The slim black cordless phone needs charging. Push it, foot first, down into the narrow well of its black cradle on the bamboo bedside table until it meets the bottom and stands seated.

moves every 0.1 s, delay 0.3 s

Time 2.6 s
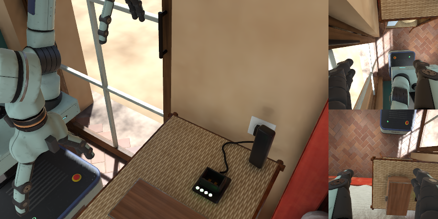C543 R440647349500600500556500583152t500408677i515590678m485590678e358595378 L466626483500600500444500417152t500592677i515409678m485409678e399582536

hold
L501500497500500499500t500496500i500504500m500504500
L503501492500499498500t500493500i500508500m500508500
L507503483499498496500t500490500i500510500m500510500
L512505473498497493500t500490500i500510500m500510500
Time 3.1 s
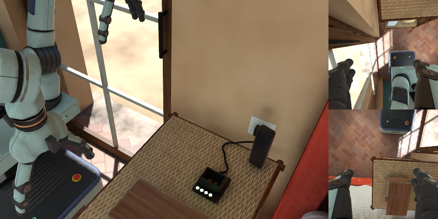C543 R440647349500600500556500583152t500408677i515590678m485590678e358595378 L466626483500600500444500417152t500592677i515410678m485410678e399582536

L516506464498496491500t500491500i500510500m500510500
L520507457498496489500t500493500i500510500m500510500
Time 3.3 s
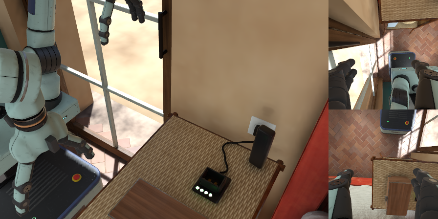C543 R440647349500600500556500583152t500408677i515590678m485590678e358595378 L468627479503600500445501417144t500584677i515418678m485418678e401582535

L524509453497495488500t500494500i500510500m500510500
L526509453496495487500t500494500i500510500m500510500
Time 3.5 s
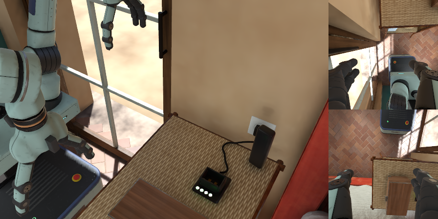C543 R440647349500600500556500583152t500408677i515590678m485590678e358595378 L470628474507600499447503415134t500579677i515423678m485423678e402582534

L528509454496495487500t500493500i500511500m500511500
L530509455495495487500t500493500i500504500m500504500
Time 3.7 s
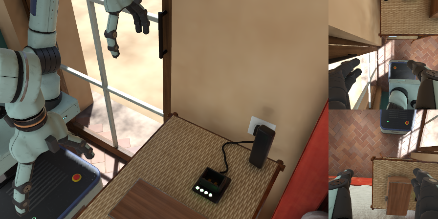C543 R440647349500600500556500583152t500408677i515590678m485590678e358595379 L476630461517598498451507413120t500574677i515431678m485431678e407582528

L532509456495496487500t500492500i500504500m500504500
L533509458495496487500t500492500i500503500m500503500
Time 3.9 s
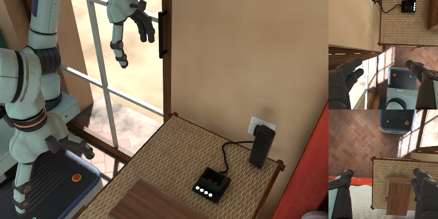C543 R440647349500600500556500583152t500408677i515590678m485590678e358595379 L481632454524597496454508412113t500571677i515436678m485436678e409582526

L536510460495495486500t500499500i500504500m500504500
L538510463495495487500t500490500i500512500m500512500
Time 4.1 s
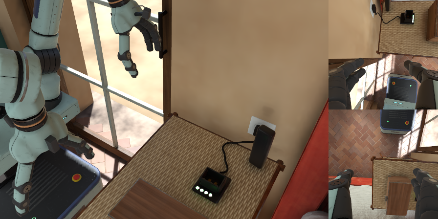C543 R440647349500600500556500583152t500408677i515590678m485590678e358595379 L488634444533594495458509410105t500566677i515439678m485439678e413583521

L540510465494496487500t500500499i500501500m500501500
L543510468494496487500t500499500
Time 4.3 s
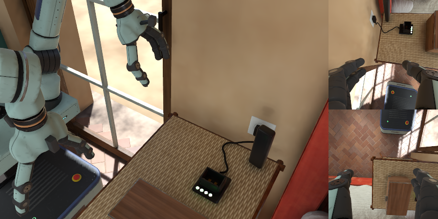C543 R440647349500600500556500583152t500408677i515590678m485590678e358595379 L497636433544590493463510408097t500562677i515442678m485442678e419585513

L545511470494496487500t500502500
L546511472494496487500
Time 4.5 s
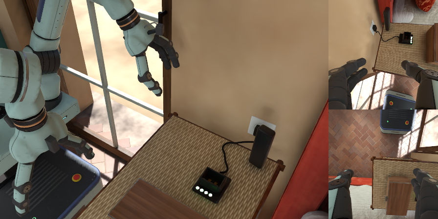C543 R440647349500600500556500583152t500408677i515590678m485590678e358595379 L503638427549587492466510406088t500558677i515447678m485447678e421586510

L546512473494497487500
L547513475494497486500e520517479
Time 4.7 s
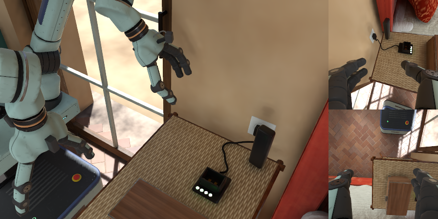C543 R440647349500600500556500583152t500408677i515590678m485590678e358595379 L513640421557582490470509405093t500560677i515444678m485444678e425588504

L547515477494496486500e521519479
L547517478493497487500
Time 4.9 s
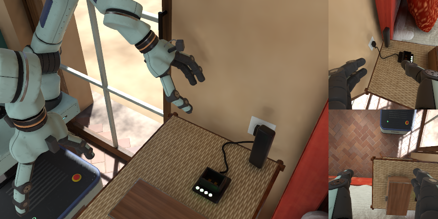C543 R440647349500600500556500583152t500408677i515590678m485590678e358595378 L523642414564576489474508404094t500560677i515443678m485443678e429591499

L544517482494497488500
L538517487495498490500
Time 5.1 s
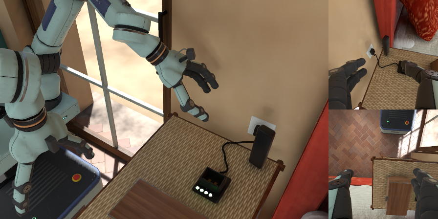C543 R440647349500600500556500583152t500408677i515590678m485590678e358595379 L535646408573567487478506403094t500560677i515443678m485443678e436597491

L528514491496499492500
L518509496497499494500
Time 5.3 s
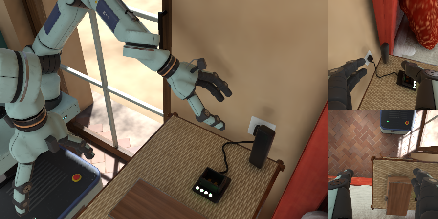C543 R440647349500600500556500583152t500408677i515590678m485590678e358595379 L542649404577562486480503402094t500560677i515443678m485443678e438599488

L510504499498499496500
L505502500
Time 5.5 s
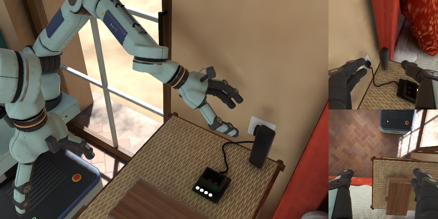C543 R440647349500600500556500583152t500408677i515590678m485590678e358595378 L550652401581557486481502402094t500560677i515443678m485443678e441603484

hold
hold
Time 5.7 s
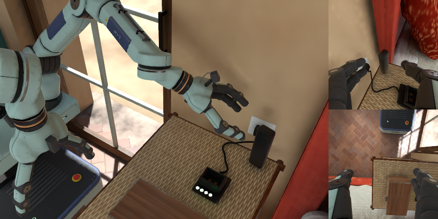C543 R440647349500600500556500583152t500408677i515590678m485590678e358595379 L553654401583554485482500402094t500560677i515443678m485443678e443606482

hold
L502502501500501500500t500498500i500502500m500502500
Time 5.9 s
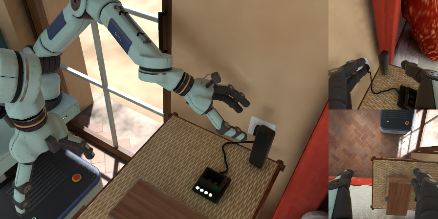C543 R440647349500600500556500583152t500408677i515590678m485590678e358595378 L554654401583553485482500402094t500560677i515443678m485443678e443606482

L505506502500502500500t500494500i500505500m500505500
L509511503500504500500t500491500i500508500m500508500
L514516503500506500500t500490500i500510500m500510500
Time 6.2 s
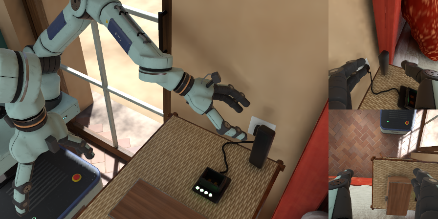C543 R440647349500600500556500583152t500408677i515590678m485590678e358595378 L554654401583553485482500402094t500559677i515443678m485443678e444606482

L521519499500508500500t500490500i500510500m500510500
L526519496500509500500t500496500i500505500m500505500
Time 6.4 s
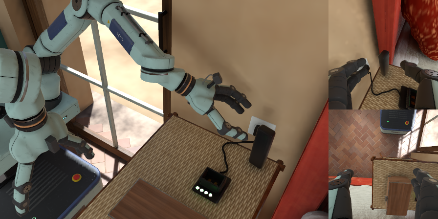C543 R440647349500600500556500583152t500408677i515590678m485590678e358595378 L556657401583553483479500402084t500554677i515447678m485447678e445607483

L525517494499507500500t500500499i500501500m500501500
L522514494499504499500t500494499i500505499m500505499
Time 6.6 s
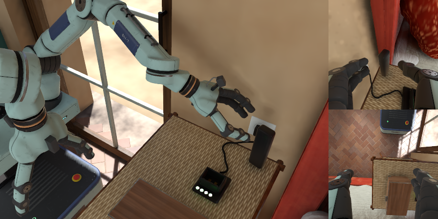C543 R440647349500600500556500583152t500408677i515590678m485590678e358595378 L559660401582553479476500403075t500549677i515452678m485452678e446608484

L517511494t500498500i500502500m500502500
L513509495500501500500t500497500i500503500m500503500
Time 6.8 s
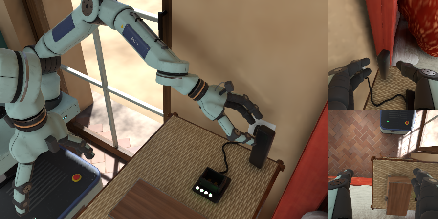C543 R440647349500600500556500583152t500408677i515590678m485590678e358595378 L565664400581553474470500405068t500546677i515455678m485455678e450612484

L509506496t500501500i500499500m500499500
L506503498
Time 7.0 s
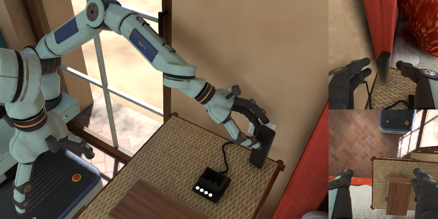C543 R440647349500600500556500583152t500408677i515590678m485590678e358595378 L569667399580553473468500405064t500544676i515457678m485457678e453616483

Li500499500m500499500
L501500500
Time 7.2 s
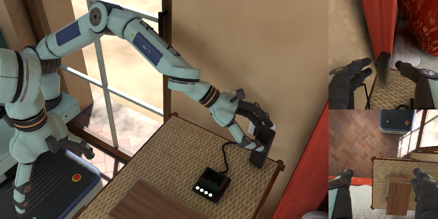C543 R440647349500600500556500583152t500408677i515590678m485590678e358595378 L572669397580553472467500406063t500544676i515458678m485458678e456620481

hold
hold
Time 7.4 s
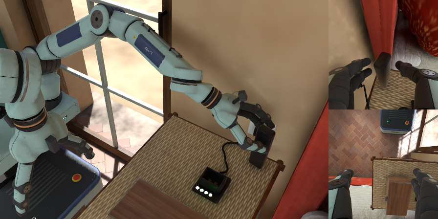C543 R440647349500600500556500583152t500408677i515590678m485590678e358595379 L572669397580553472467500406064t500544676i515457678m485457678e456621481

Lt500498500i500502500m500502500
Lt500495500i500505500m500505500
Lt500492500i500508500m500508500
Lt500490500i500510500m500510500
Lt500489500i500511500m500511500
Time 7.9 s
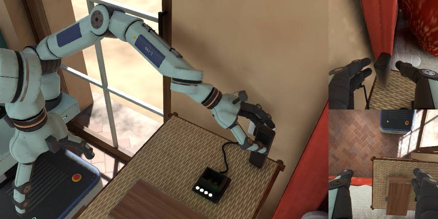C543 R440647349500600500556500583152t500408677i515590678m485590678e358595378 L573669397580553472467500406063t500543676i515458678m485458678e456621481

Lt500489500i500512500m500512500
Li500507500m500507500
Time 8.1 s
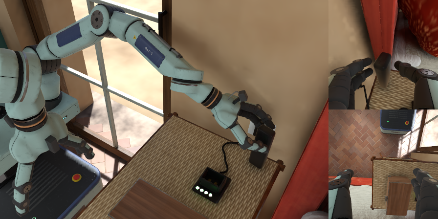C543 R440647349500600500556500583152t500408677i515590678m485590678e358595378 L573669397580553472467500406052t500538676i515463678m485463678e456621481

Lt500494498i500504499m500505499
Lt500485494i500509496m500511496
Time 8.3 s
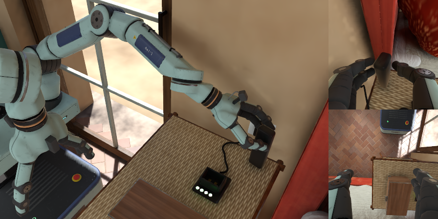C543 R440647349500600500556500583152t500408677i515590678m485590678e358595378 L573669397580553472467500406039t500531677i515470678m485470678e456621481

Lt500476489i500516493m500519492
L500499500i500515494
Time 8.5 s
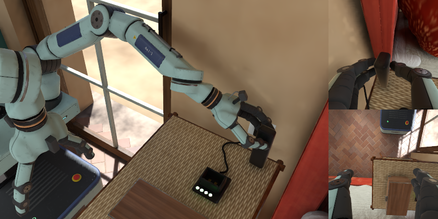C543 R440647349500600500556500583152t500408677i515590678m485590678e358595378 L573669397580553472467500406031t500528677i515475678m485473678e456621481

L500496500t500476490i500517494m500521493
L499492500i500517495
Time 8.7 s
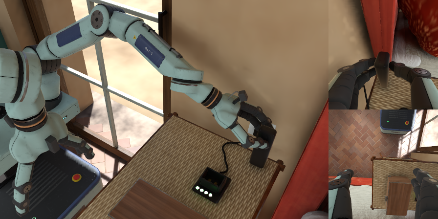C543 R440647349500600500556500583152t500408677i515590678m485590678e358595378 L573669397580553472467500406027t500525675i515477677m485474678e456621481

L499485500t500477491
L499479500
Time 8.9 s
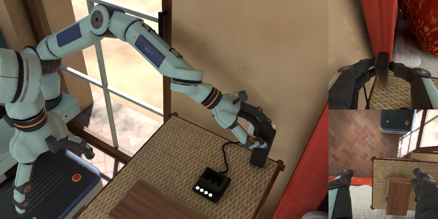C543 R440647349500600500556500583152t500408677i515590678m485590678e358595378 L573669397580553472467500406025t500524675i515478676m485475677e456621481

L496472498500502500500
L490469495500503500500
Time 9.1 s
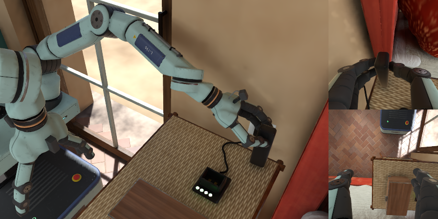C543 R440647349500600500556500583152t500408677i515590678m485590678e358595378 L573668397580553472467500406024t500524675i515478676m485475677e456621481

L479473489500504500500
L468480483500504500500
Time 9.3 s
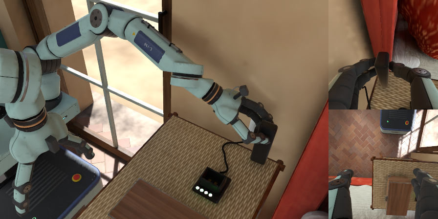C543 R440647349500600500556500583152t500408677i515590678m485590678e358595378 L572664397580553472467500406024t500524675i515478676m485476677e455620481

L462490480500504500500e486481505
L461497480500504500500e487483505
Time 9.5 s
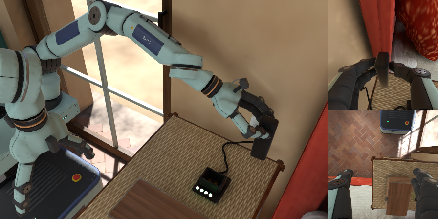C543 R440647349500600500556500583152t500408677i515590678m485590678e358595378 L570656396579553470464500407024t500524675i515478676m485476677e453616482

L462501480500504500500
L463501480500504500500
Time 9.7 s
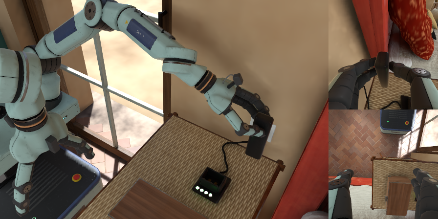C543 R440647349500600500556500583152t500408677i515590678m485590678e358595378 L562652392578553467461500408024t500524675i515478676m485476677e450612483

L466501483500504500500
L471502486
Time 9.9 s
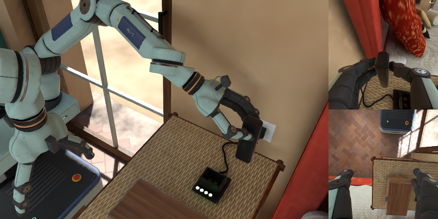C543 R440647349500600500556500583152t500408677i515590678m485590678e358595378 L556652388578553465459500409024t500524675i515478676m485476677e448610483

L478501489500502501500
L482500490500502501500
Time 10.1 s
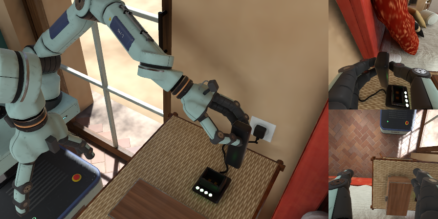C543 R440647349500600500556500583152t500408677i515590678m485590678e358595378 L547652384577553463457500410024t500524675i515478676m485476677e445607483

L488500494
L493500496
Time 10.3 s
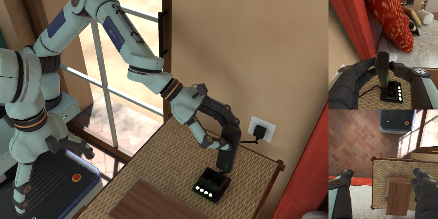C543 R440647349500600500556500583152t500408677i515590678m485590678e358595378 L540653380576553461454500411024t500524675i515478677m485476677e442604483

L497499498
L499500500
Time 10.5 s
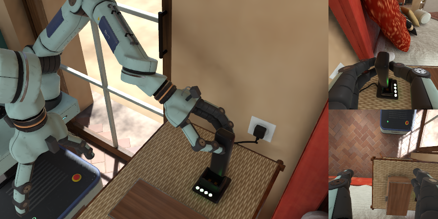C543 R440647349500600500556500583152t500408677i515590678m485590678e358595378 L537653379575553460454500411024t500524675i515478676m485476677e442604483

hold
hold
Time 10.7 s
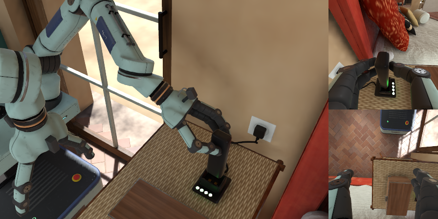C543 R440647349500600500556500583152t500408677i515590678m485590678e358595378 L535653378575553460453500412024t500524675i515478676m485476677e441603483

L500499500
hold
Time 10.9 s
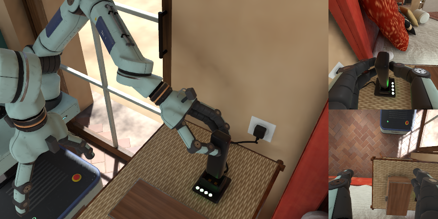C543 R440647349500600500556500583152t500408677i515590678m485590678e358595378 L535653378575553460453500412024t500524675i515478676m485476677e441603482

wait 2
L499501500
L499503500500498500500
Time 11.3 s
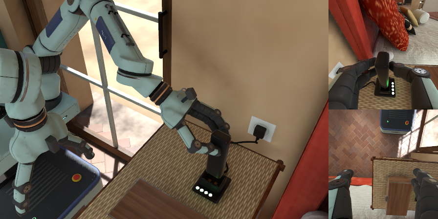C543 R440647349500600500556500583152t500408677i515590678m485590678e358595378 L535653378575553460453500412024t500524675i515478676m485476677e441603483

L499505500501496500500
L499507499501495500500
L499507499500496500500
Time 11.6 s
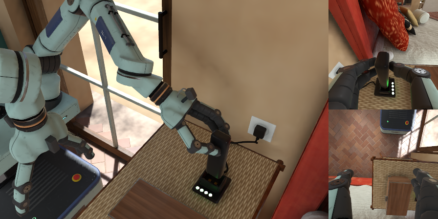C543 R440647349500600500556500583152t500408677i515590678m485590678e358595378 L535653378575553460454500411024t500524675i515478676m485476677e441603482

L500506500
L500508500
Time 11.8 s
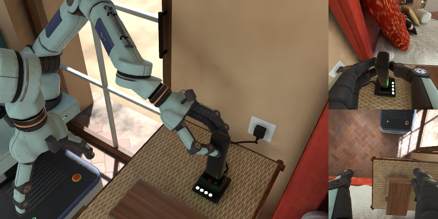C543 R440647349500600500556500583152t500408677i515590678m485590678e358595378 L535654378576553463456500410024t500524675i515478676m485476677e440604481

L499511500
L499513500
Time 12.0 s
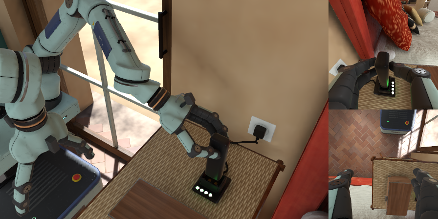C543 R440647349500600500556500583152t500408677i515590678m485590678e358595378 L535656377577553465459500409024t500524675i515478676m485476677e440604479

L500512500
L500511500
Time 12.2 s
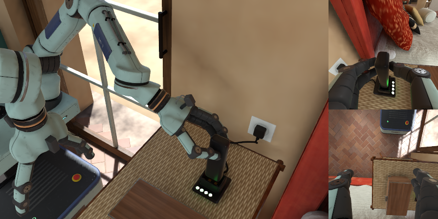C543 R440647349500600500556500583152t500408677i515590678m485590678e358595378 L535658377577553465459500409024t500524675i515478676m485476677e440605479

L500510500
L500509500
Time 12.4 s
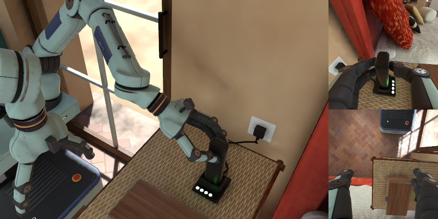C543 R440647349500600500556500583152t500408677i515590678m485590678e358595378 L535661377577553465459500409024t500524675i515478676m485476677e441605478

L500507500
hold
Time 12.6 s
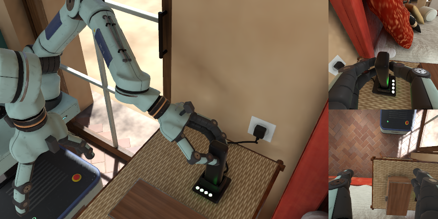C543 R440647349500600500556500583152t500408677i515590678m485590678e358595378 L535663377577553465459500409024t500524675i515478676m485476677e441606478

L500503501
hold
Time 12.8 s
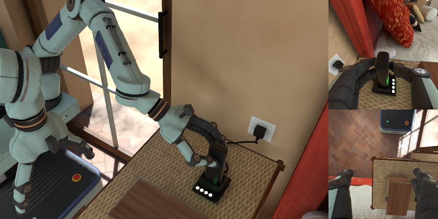C543 R440647349500600500556500583152t500408677i515590678m485590678e358595378 L535665377577553465459500409024t500524675i515478676m485476677e441606478

hold
L500503500
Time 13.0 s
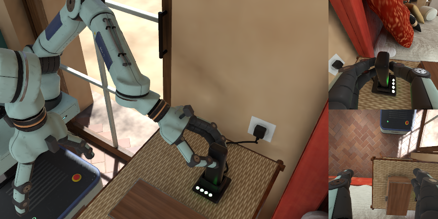C543 R440647349500600500556500583152t500408677i515590678m485590678e358595378 L535665377577553465459500409024t500524675i515478676m485476677e441606478

Lt500484494i500511496m500513496
L500502500t500496499i500503499m500503499
Lt500501500i500499500m500499500
L500501500
Li500499500
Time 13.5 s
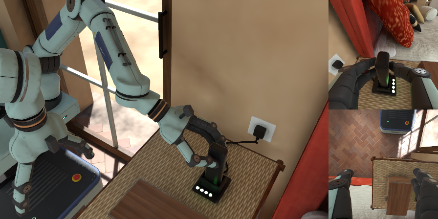C543 R440647349500600500556500583152t500408677i515590678m485590678e358595378 L535665377577553465459500409025t500524675i515478676m485476677e441606478

L500500500t500500499m500499500
Lt500503500i500497500m500496500
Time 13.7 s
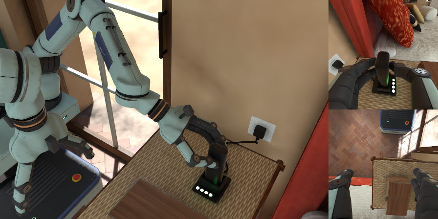C543 R440647349500600500556500583152t500408677i515590678m485590678e358595378 L535665377577553465459500409028t500526676i515477677m485474677e441606478

L497498501t500509500i500490500m500491500
L494494503t500513501i500487501m500489501
L488490505t500513501i500486501m500488501
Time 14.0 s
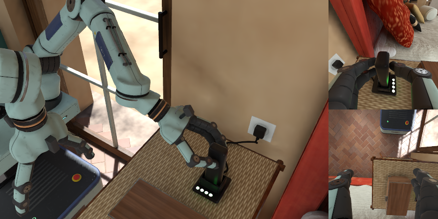C543 R440647349500600500556500583152t500408677i515590678m485590678e358595378 L535665377577553465459500409031t500527675i515476677m485473677e441606478

L483486507t500512501i500487501m500489501
L478482509m500492500
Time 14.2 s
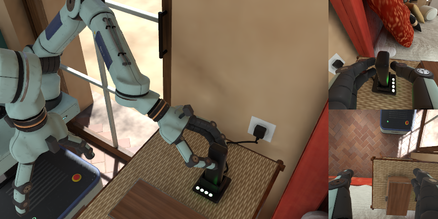C543 R440647349500600500556500583152t500408677i515590678m485590678e358595378 L534665378577553465459500409041t500532675i515470677m485468677e441605478

L474479511
L473478513t500502500
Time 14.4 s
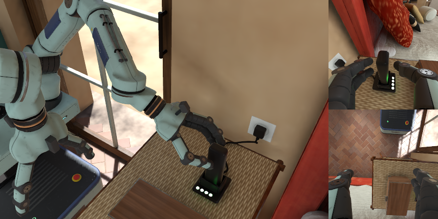C543 R440647349500600500556500583152t500408677i515590678m485590678e358595378 L531662379577553465459500409057t500541676i515462678m485461678e440604480

L474479512
L478482509i500499500
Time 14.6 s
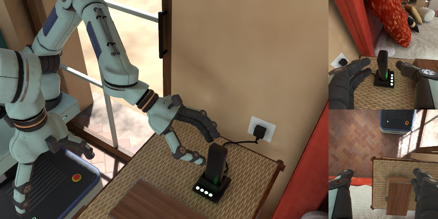C543 R440647349500600500556500583152t500408677i515590678m485590678e358595378 L525657382577553465459500409068t500546677i515456678m485455678e435598484

L484487507
L489492505
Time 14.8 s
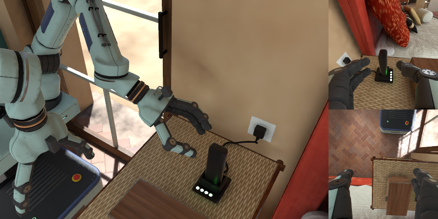C543 R440647349500600500556500583152t500408677i515590678m485590678e358595378 L519652385577553465459500409069t500547677i515456678m485455678e431594488

L494494503
hold
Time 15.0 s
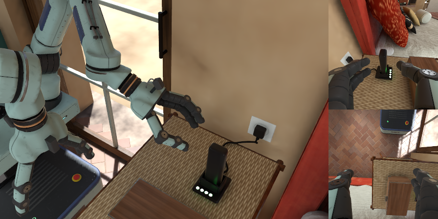C543 R440647349500600500556500583152t500408677i515590678m485590678e358595378 L515649386577553465459500409069t500547677i515455678m485455678e429592491

hold
hold
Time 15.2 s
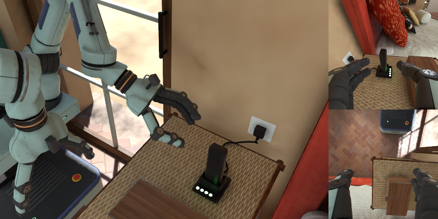C543 R440647349500600500556500583152t500408677i515590678m485590678e358595378 L514648387577553465459500409069t500547677i515455678m485455678e428592491

hold
hold
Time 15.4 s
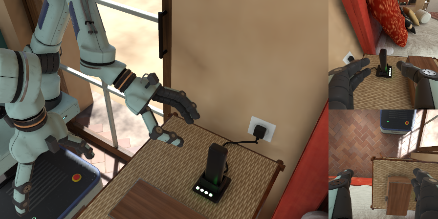C543 R440647349500600500556500583152t500408677i515590678m485590678e358595378 L514648387577553465459500409069t500547677i515455678m485455678e428591492

hold
hold
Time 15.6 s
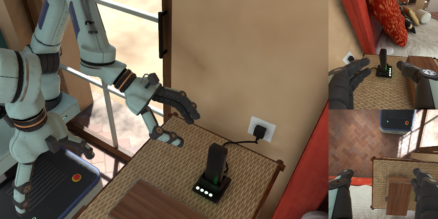C543 R440647349500600500556500583152t500408677i515590678m485590678e358595378 L514648387577553465459500409069t500547677i515455678m485455678e428591492

hold
hold
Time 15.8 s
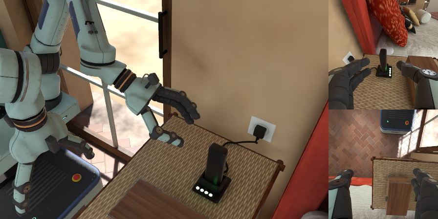C543 R440647349500600500556500583152t500408677i515590678m485590678e358595378 L514648387577553465459500409069t500547677i515455678m485455678e428591492

hold
hold
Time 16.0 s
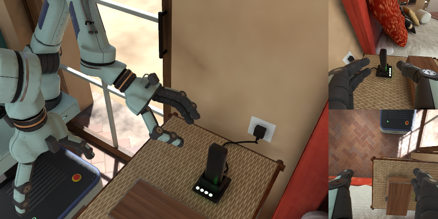C543 R440647349500600500556500583152t500408677i515590678m485590678e358595378 L514648387577553465459500409069t500547677i515455678m485455678e428591492

done
